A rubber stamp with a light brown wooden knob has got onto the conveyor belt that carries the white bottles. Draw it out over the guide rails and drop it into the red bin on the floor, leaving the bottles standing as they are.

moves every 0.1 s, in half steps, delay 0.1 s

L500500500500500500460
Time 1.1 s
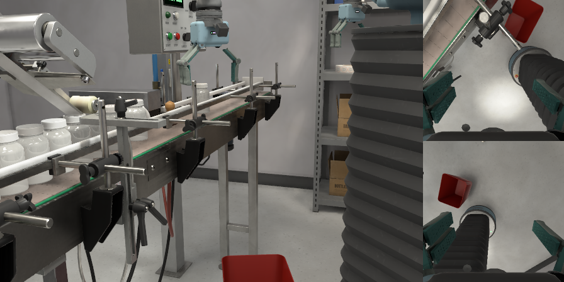C513 R626503641500600500591500540120e649464589 L500521515500600500591500541120e512453457

L496494506503496501460
L488484517504492505460
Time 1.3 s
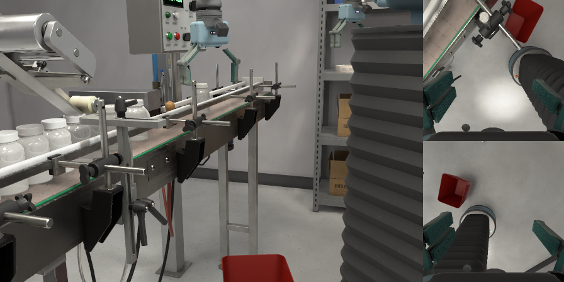C513 R626503641500600500591500540120e649464589 L500521515500600500591500541115e512453457

L475470532509486509462
L464458549513478514500
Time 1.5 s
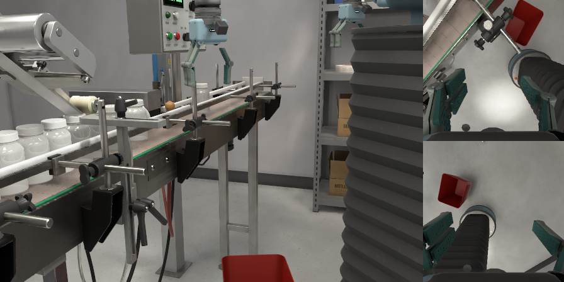C513 R626503641500600500591500540120e649464589 L498519517498600502590501544079e512455457

L455454564517472516500
L454456575519468517500
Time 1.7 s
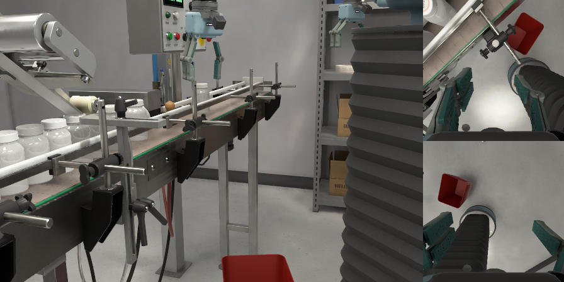C513 R626503641500600500591500540120e649464589 L493513524492599509584502553070e513467462

L455462586520468519500
L458468593520468519500
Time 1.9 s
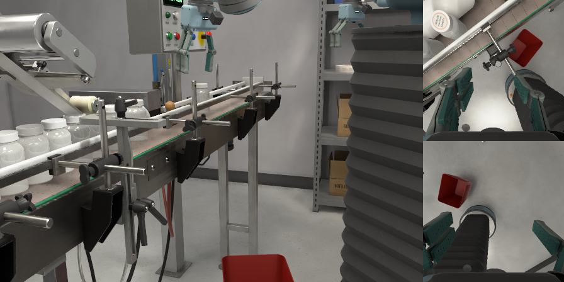C513 R626503641500600500591500540120e649464589 L489510530487598513580503561070e514471466

L462474601520466519500
L467480607518464518500
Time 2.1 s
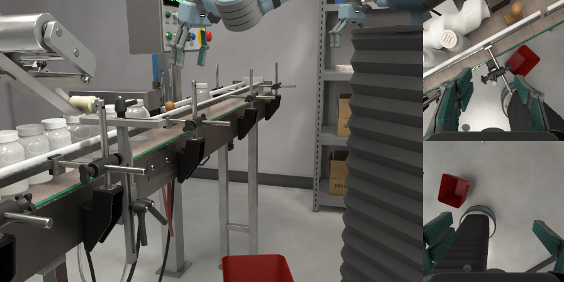C513 R626503641500600500591500540120e649464589 L484506542478596518570502571070e517481484

L471484610516464519500
L476486611516466519500
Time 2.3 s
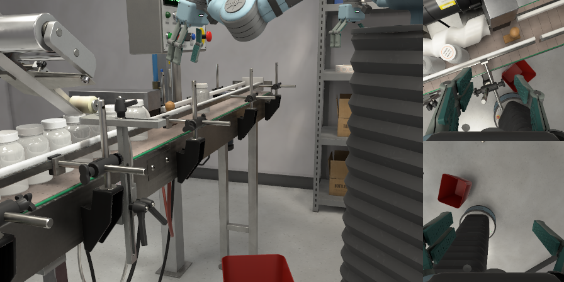C513 R626503641500600500591500540120e649464589 L482505550473594520563502578070e519483491

L479484612513466518500
L483484608511466519500
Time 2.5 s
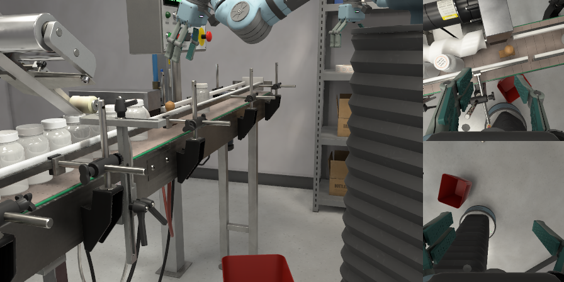C513 R626503642500600500591500540120e649464589 L478503564464591520550501586070e526484511

L487484588510472517500
L493488563509480514500
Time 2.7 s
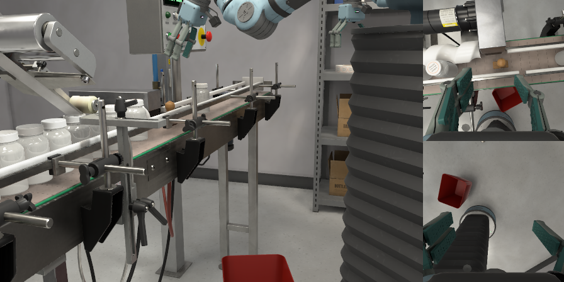C513 R626503642500600500591500540120e649464589 L477502572459589518543501590070e528483517

L497492535506488508500
L498496514
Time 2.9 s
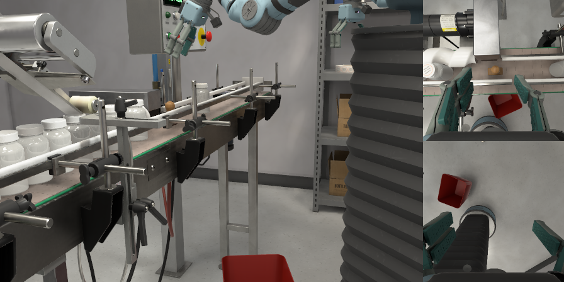C513 R626503642500600500591500540120e649464589 L477501578455587517536500593070e533480525

L499498503502500504500
hold
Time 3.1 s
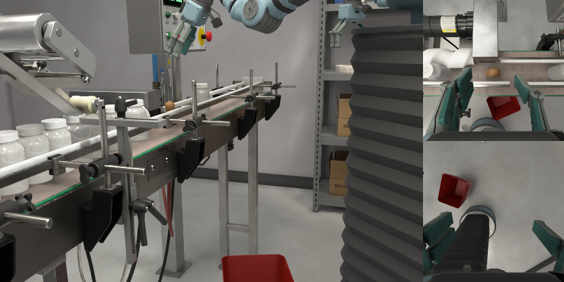C513 R626503642500600500591500540120e649464589 L476501579454587518536500593070e533480525

hold
R502504499 L500504500
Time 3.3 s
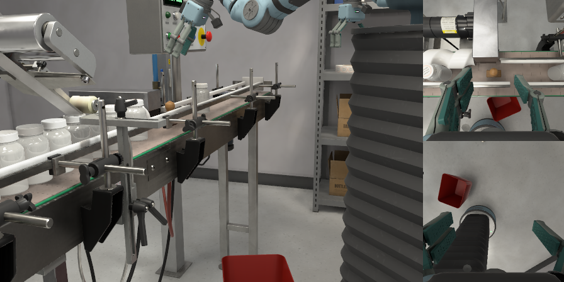C513 R626503641500600500591500540120e649464589 L476501579453587518536500593070e533480525

R502516499e500516500 L501516502e500516500
R500532500e500532500 L500532500e500532500
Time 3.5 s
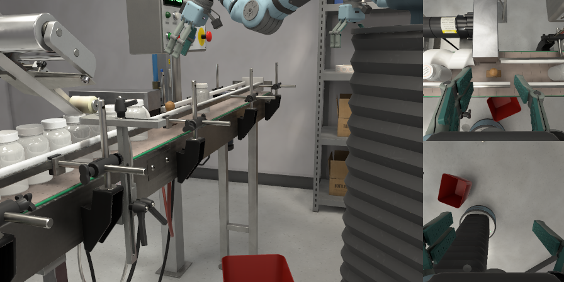C513 R626503641500600500591500540120e649465589 L476502579453587518536500593070e533480525

R500550500e500546500 L500548500e500548500
R500552500e500550500 L498552501e500550500
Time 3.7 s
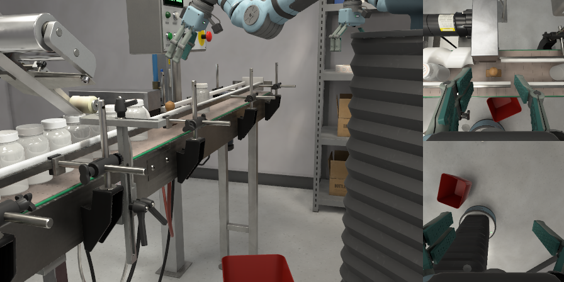C513 R626508641500600500591500540120e649468589 L477506579453587518536500593070e533483525

R500550500e500548500 L500550500e500548500
R500544500e500546500 L500546500e500546500
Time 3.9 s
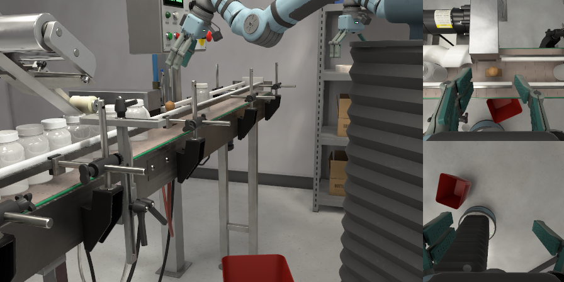C513 R626513641500600500591500540120e649473589 L476512579453587518536500593070e533488525

R502542499e500544500 L502542499e500544500
R502540499e500542500 L502540499e500542500
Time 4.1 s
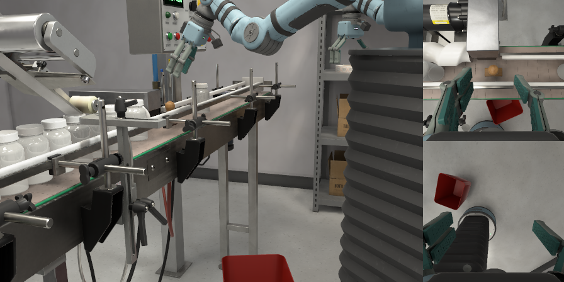C513 R626518642500600500591500540120e649478589 L476516579453587518536500593070e533493524

R500538500e500540500 L502538499e500540500
R500540500e500542500 L500540500e498542501
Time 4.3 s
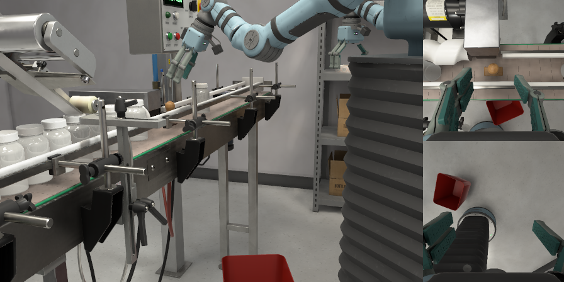C513 R626524641500600500591500540120e650484589 L477522579453587518536500593070e533500524

R500534500e499540503 L500532500e497538504
R500520500e499526503 L499518498e497526504
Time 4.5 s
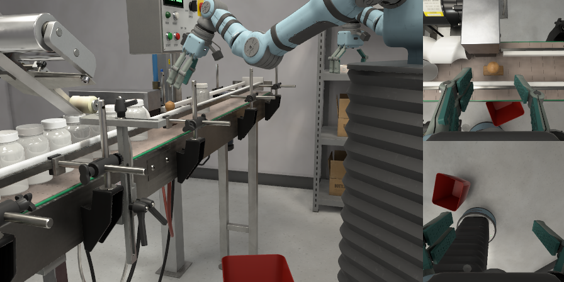C513 R626527641500600500591500540120e649486589 L477525579453587518536500593070e533502525

hold
L500498500
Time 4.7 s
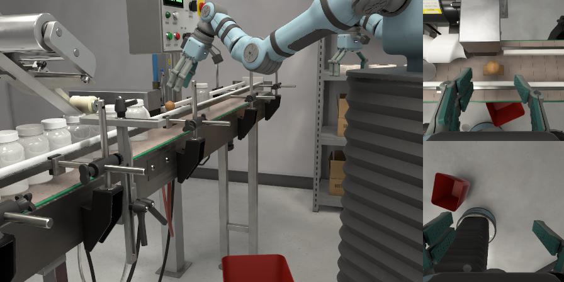C513 R626528642500600500591500540120e649490589 L476526579453587518536500593070e533506525

hold
hold
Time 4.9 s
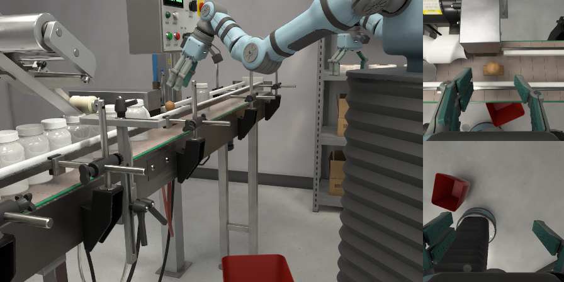C513 R626528642500600500591500540120e649489589 L476526579453587518536500593070e533505525

L500504500500500500484
L494516501
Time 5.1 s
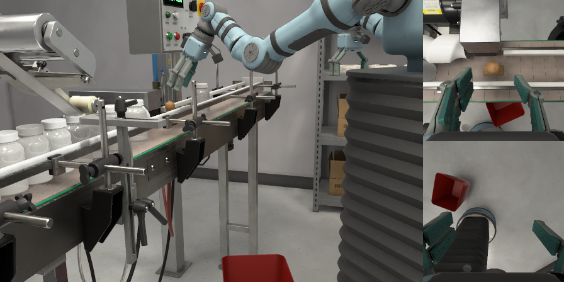C513 R626528641500600500591500540120e649489589 L476526579453587518536500593070e533505525

L487532504
L477552507
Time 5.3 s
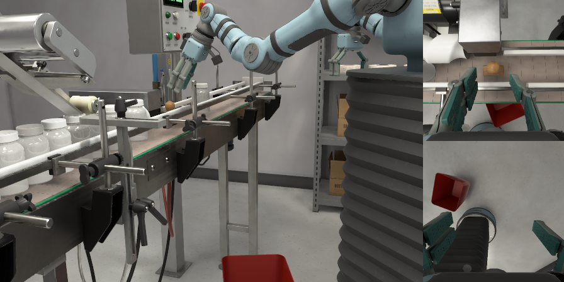C513 R626528642500600500591500540120e649489589 L476528579453587518536500593054e533505525

L469564510
L469562510
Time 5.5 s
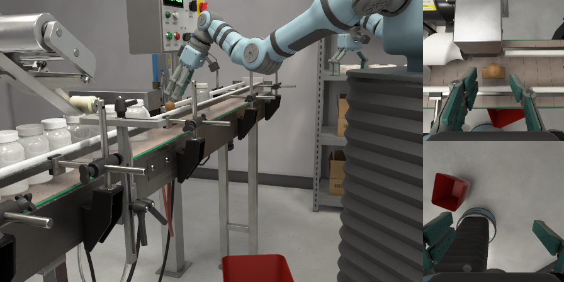C513 R626528642500600500591500540120e649489589 L473534580454587518536500593054e533506525

L474552510
L481538507
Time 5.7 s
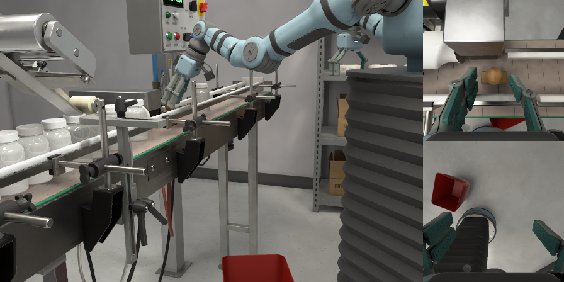C513 R626528642500600500591500540120e649490589 L470540581454587518536500593054e533505525

L487526504
L493512503
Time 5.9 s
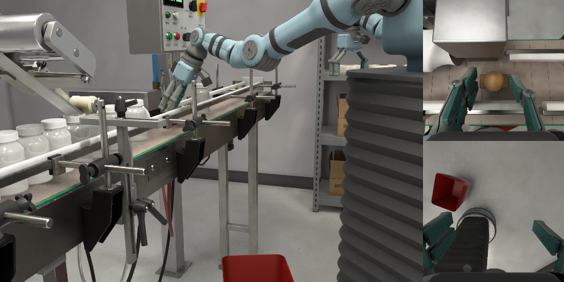C513 R626528642500600500591500540120e649490589 L468544582454587518536500593054e533504526

hold
hold
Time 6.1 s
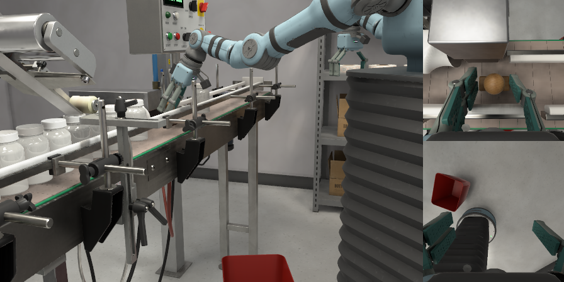C513 R626528642500600500591500540120e649490589 L467545582453587518536500593054e532503526

L500500500500498500460
L500500500500498500460
L500500500502500499460
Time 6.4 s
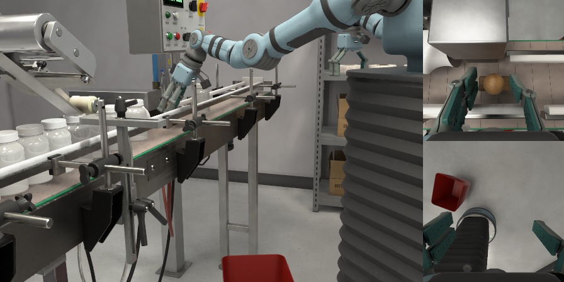C513 R626528642500600500591500540120e649489589 L467545582453587518536500593054e533503526

L500500500502500499460
L499500498500500500470
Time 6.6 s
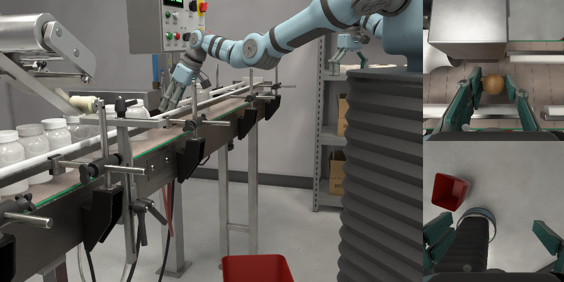C513 R626528642500600500591500540120e649489589 L467545582453587518536500593030e532503526

hold
hold
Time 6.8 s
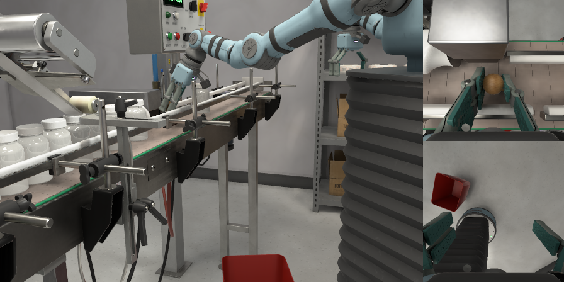C513 R626528642500600500591500540120e649489589 L467545582454587518536500593029e532503526

hold
L500484500
L500466500
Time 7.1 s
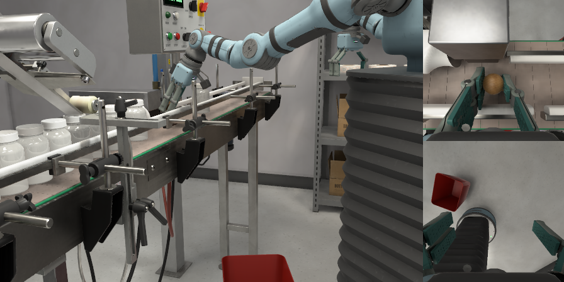C513 R626528642500600500591500540120e649489589 L467545582453587518536500593029e532503526

L502442499
L505428502
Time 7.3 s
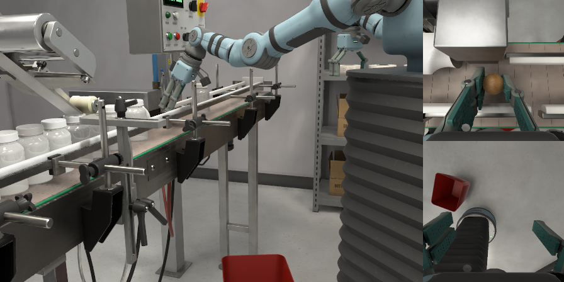C513 R626528642500600500591500540120e649489589 L467542582453587518536500593029e532502526

L524416508
L547412515497502499500
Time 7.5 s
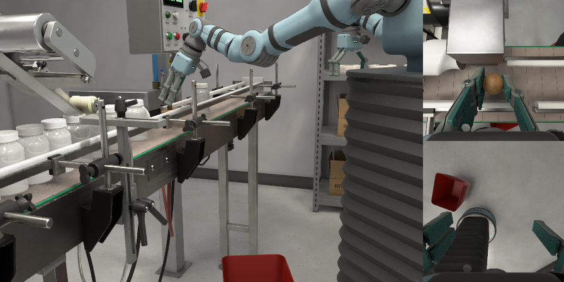C513 R626528642500600500591500540120e649489589 L467535582453587518536500593029e531500527

L576424519495504498500
L594446519495504498500
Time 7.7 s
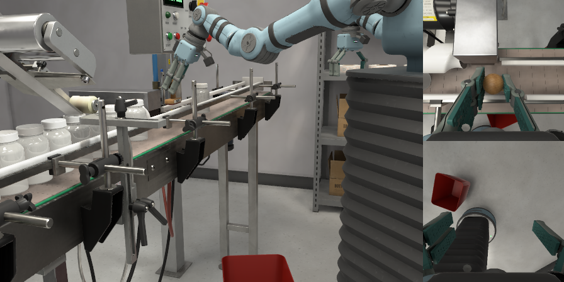C513 R626528641500600500591500540120e649489589 L472526584453587518536500593029e533499529

L608472517497504499500
L613496512499506498500
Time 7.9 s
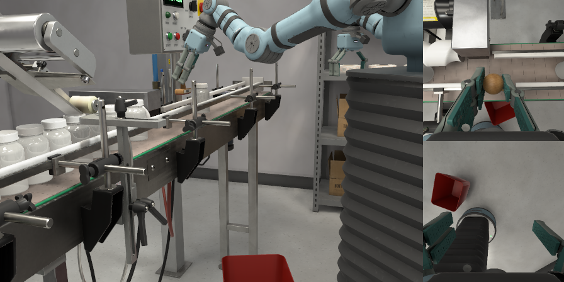C513 R626528642500600500591500540120e649489589 L481520585454587518538501592029e536500532

L610524507499508498500
L601546502499508498500
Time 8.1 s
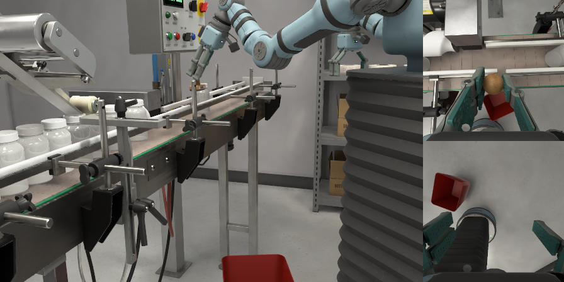C513 R626528642500600500591500540120e649489589 L492518587453586519540501592029e542505533

L590566499502508499500
L579580498502508499500
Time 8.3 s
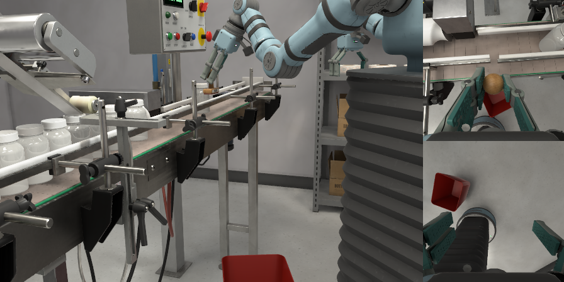C513 R626528642500600500591500540120e649489589 L503523587454586521543501590029e549512533

L568592494500508500500
L558598492498510501500
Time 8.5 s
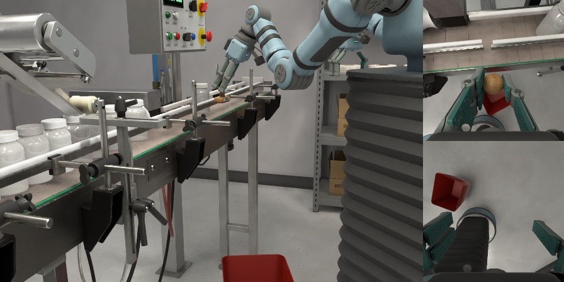C513 R626528642500600500591500540120e649489589 L511530587454586523545500589029e556519531

L550602489498510501500
L543606488497508499500
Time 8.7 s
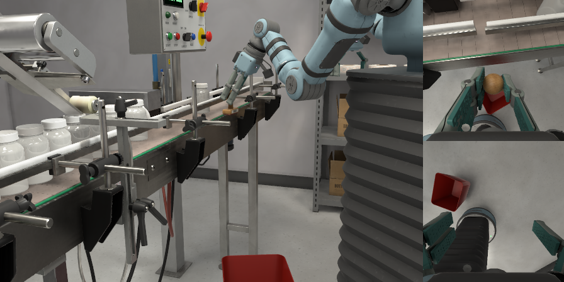C513 R626528642500600500591500540120e649489589 L518543586454586524549501587029e566528525

L539608488497508499500
L538610486497508499500
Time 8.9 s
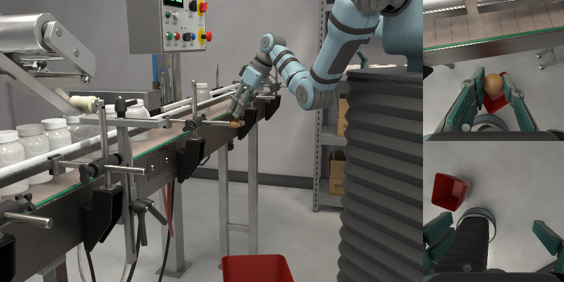C513 R626528642500600500591500540120e649489589 L521551585455586524550502586029e568530523

L533606486499508498500
L532608484499508498500
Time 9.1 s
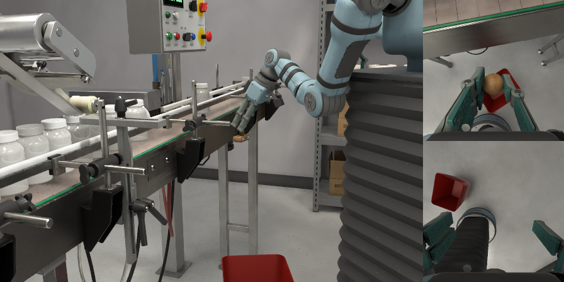C513 R626528642500600500591500540120e649490589 L525562584456586525553503585029e573534518

L530608483499508498500
L529606482500508500500
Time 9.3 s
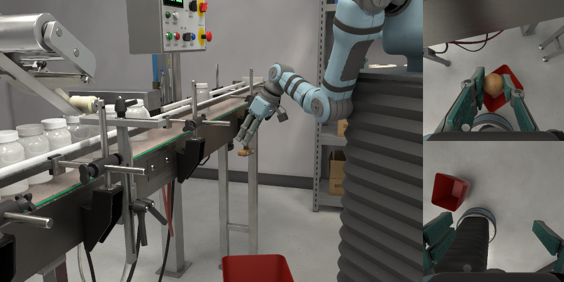C513 R626528642500600500591500540120e649490589 L528574583457587525555503583029e576537514

L528608480500510500500
L526608481500510500500
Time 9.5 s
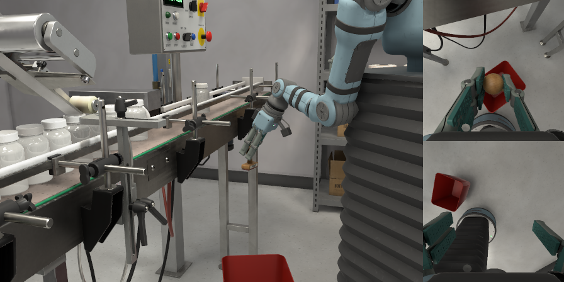C513 R626528642500600500591500540120e649490589 L531585581457587526557504582029e578538510

L524606480502510499500
L523610478502510499500
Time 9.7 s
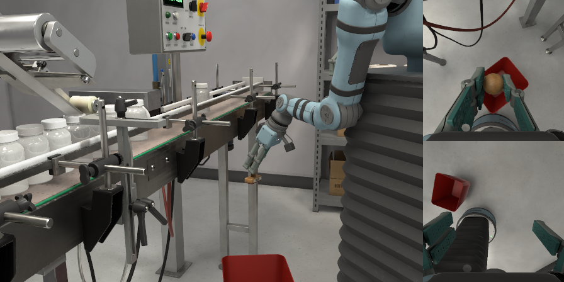C513 R626528642500600500591500540120e649490589 L534596579458587527560504580029e580539508

L521606474504512500500
L520608473504512500500
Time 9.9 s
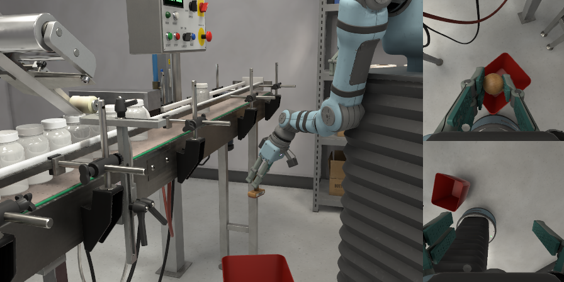C513 R626528642500600500591500540120e649490589 L536607577459586529562504578029e580540506

L519598471504514498500
L519586471502514495500
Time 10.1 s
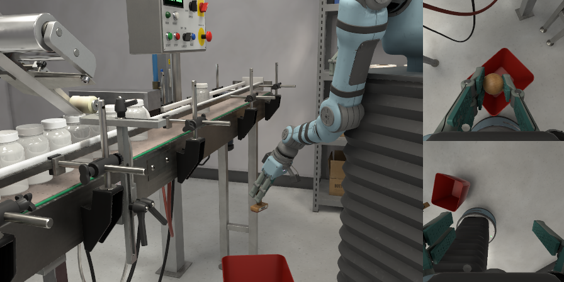C513 R626528642500600500591500540120e649490589 L538618574459586532566503575029e579540506

L515562475501510493500
L511540481499506494500
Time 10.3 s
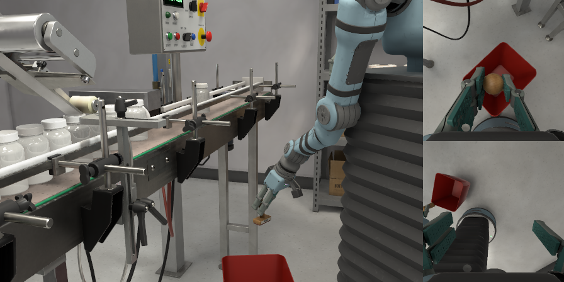C513 R626528642500600500591500540120e649490589 L540627572462586535569502572029e577539508

L505518491
hold
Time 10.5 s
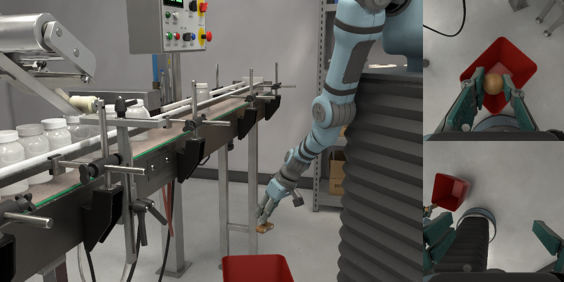C513 R626528642500600500591500540120e649490589 L541632569464586536571500570029e575538510

L500500500500500500500
hold
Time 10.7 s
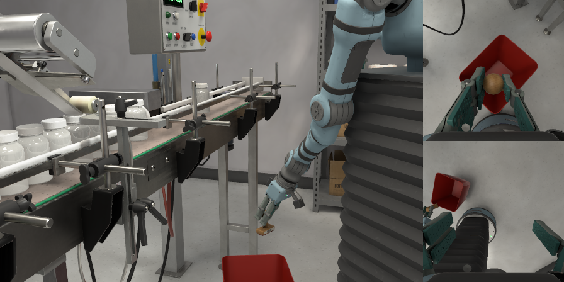C513 R626528642500600500591500540120e649490589 L541633569465587536571500570029e574538511

hold
R500508500e500510500 L500508500e498508501
R500526500e500526500 L500526500e498526501
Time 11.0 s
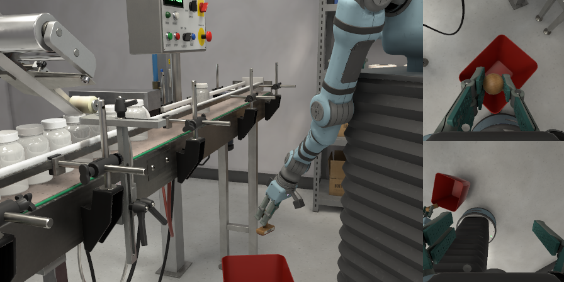C513 R626528642500600500591500540120e649490589 L542633569465587536571500570029e574538511

R502544499e500544500 L498544501e496538506
R500552500e500552500 L498554501e489538519
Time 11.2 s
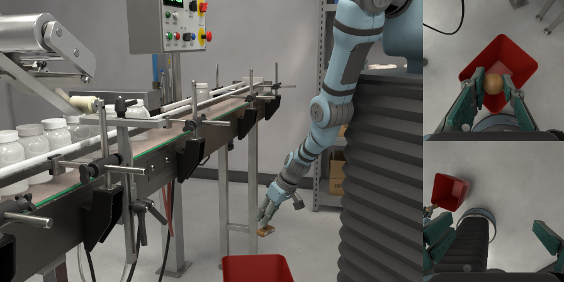C513 R626531642500600500591500540120e649492589 L542635569465587536571500570029e574540511

R500554500e499552498 L499556503e483528535
R500548500e500548500 L501550502e493536517
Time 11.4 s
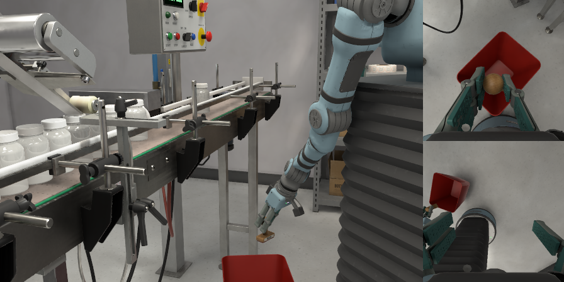C513 R626536642500600500591500540120e649497589 L541640569465587536571500570029e573544512

R500536500e498540501 L501536502e509558478
R499516498e499524503 L500518500e515548466
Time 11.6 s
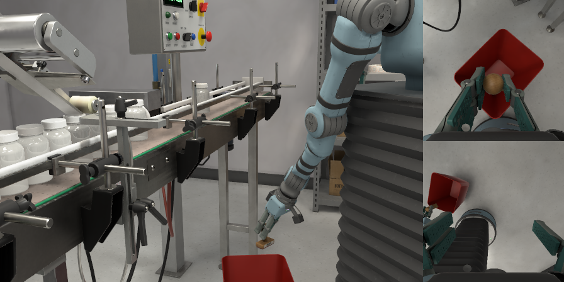C513 R626542642500600500591500540120e649502589 L541646569465587536571500570029e572547515

hold
hold
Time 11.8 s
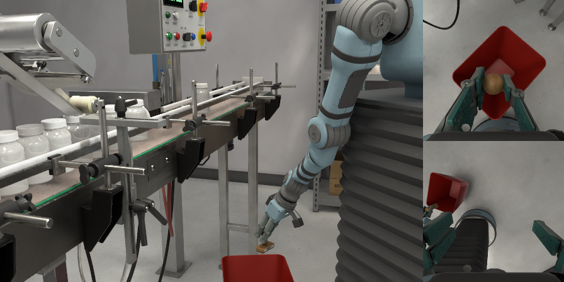C513 R626544642500600500591500540120e649505589 L541649569465587535571500570029e574553511

hold
hold
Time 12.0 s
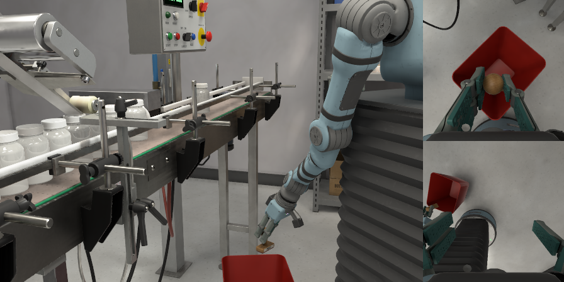C513 R626543641500600500591500540120e649505589 L541648569465587536571500570029e574554511

L500500500500500500540
L500500500500500500540
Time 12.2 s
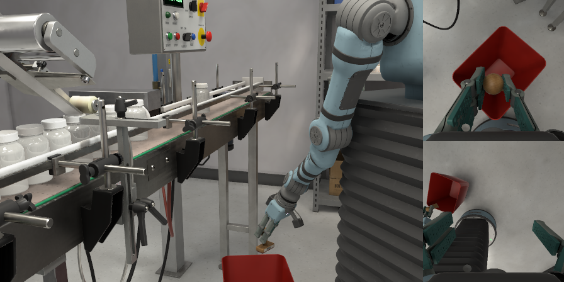C513 R626544641500600500591500540120e649505589 L541648569465587536571500570029e574553511

L500500500500500500540
hold
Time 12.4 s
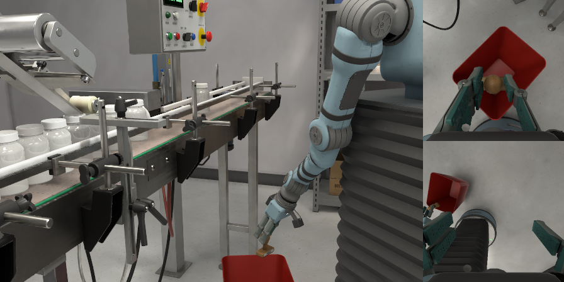C513 R626544641500600500591500540120e649505589 L541648569465587536571500570043e574553511

hold
hold
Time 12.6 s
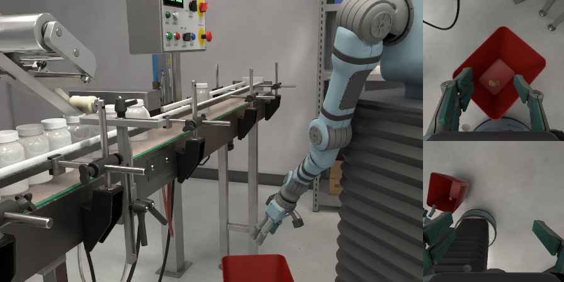C513 R626544641500600500591500540120e649505589 L541648569465587536571500570070e574553511

L502500499500500500540
L505494493496500497540
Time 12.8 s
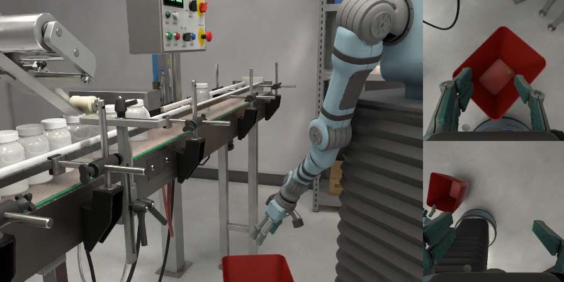C513 R626544641500600500591500540120e649505589 L541648569465587536571500570070e574553511

L515486484492500493540
L526474472484500485526
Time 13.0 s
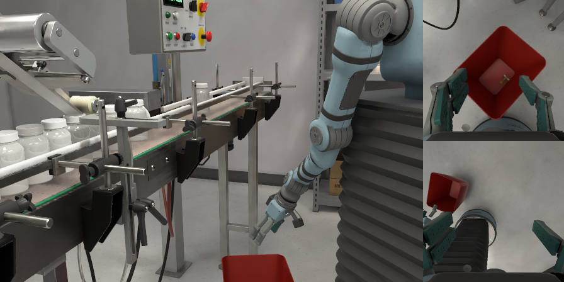C513 R626544641500600500591500540120e649505589 L542648569465587535571500570094e574554510

L539464461479500479500
L544460457477500476500
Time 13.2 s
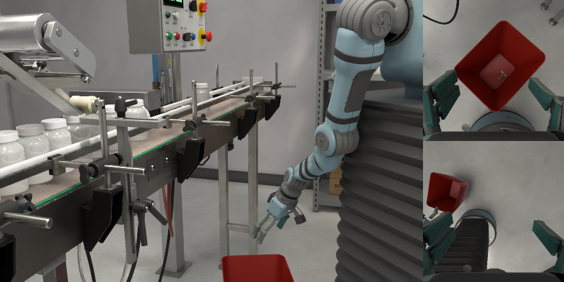C513 R626544641500600500591500540120e649505589 L544645566469590530571501570110e577556504

L544462457477500476500
L536468465479500479500
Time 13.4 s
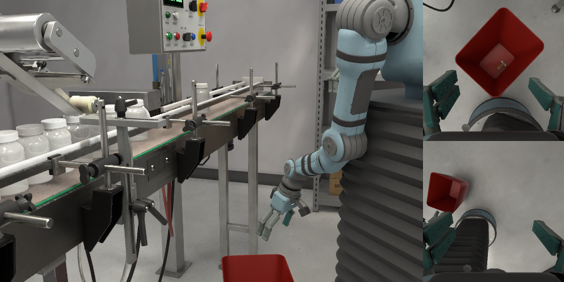C513 R626544641500600500591500540120e649505589 L550640561479595521571500570116e581558497

L525478474484500485500
L515488486
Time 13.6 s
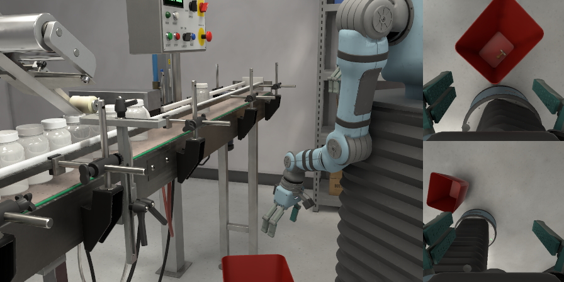C513 R626544641500600500591500540120e649505589 L552638558484597516571500570120e582558497

hold
hold
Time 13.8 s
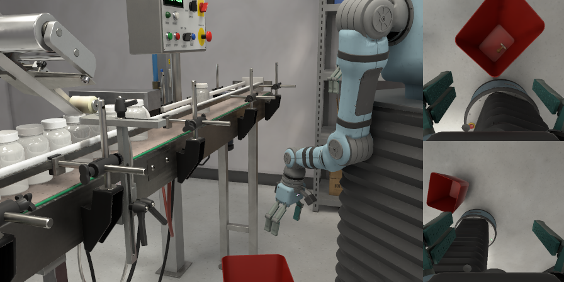C513 R626544641500600500591500540120e649505589 L554636556487598513571500570120e582558496

L500500500499500498500
hold
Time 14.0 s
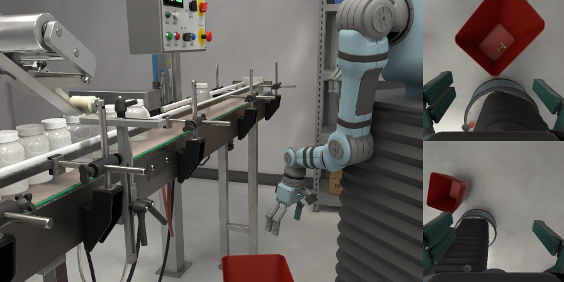C513 R626544641500600500591500540120e649505589 L554636556487598513571500570120e582558496

hold
hold
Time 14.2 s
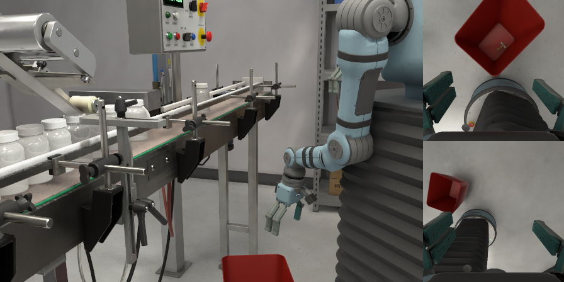C513 R626544641500600500591500540120e649505589 L554636556488598513571500570120e582558496

hold
hold
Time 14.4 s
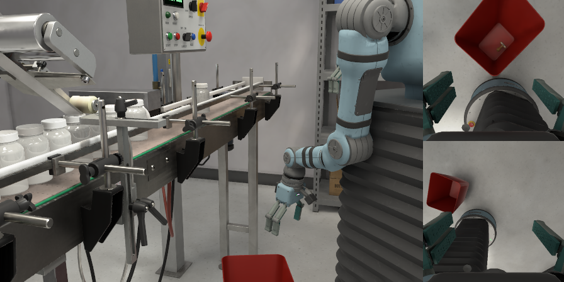C513 R626544641500600500591500540120e649505589 L554636556488598513571500570120e582558496

hold
hold
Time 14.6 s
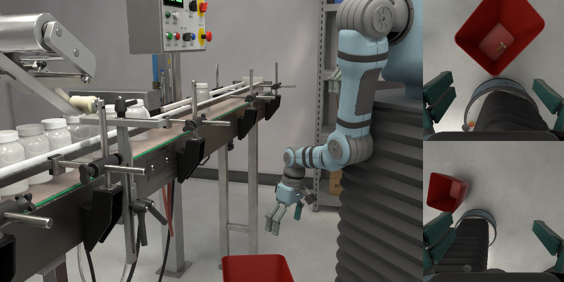C513 R626544641500600500591500540120e649505589 L554636556488598513571500570120e582558496

hold
hold
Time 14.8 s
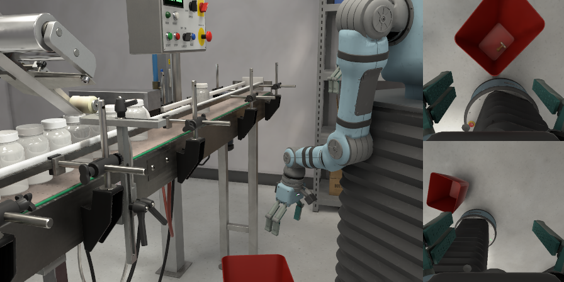C513 R626544641500600500591500540120e649505589 L554636556488598513571500570120e582558496

hold
hold
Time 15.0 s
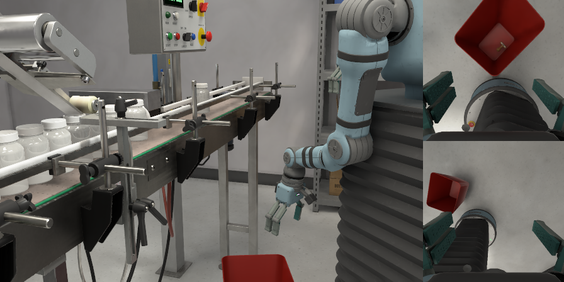C513 R626544641500600500591500540120e649505589 L554636556488598513571500570120e582558496

done
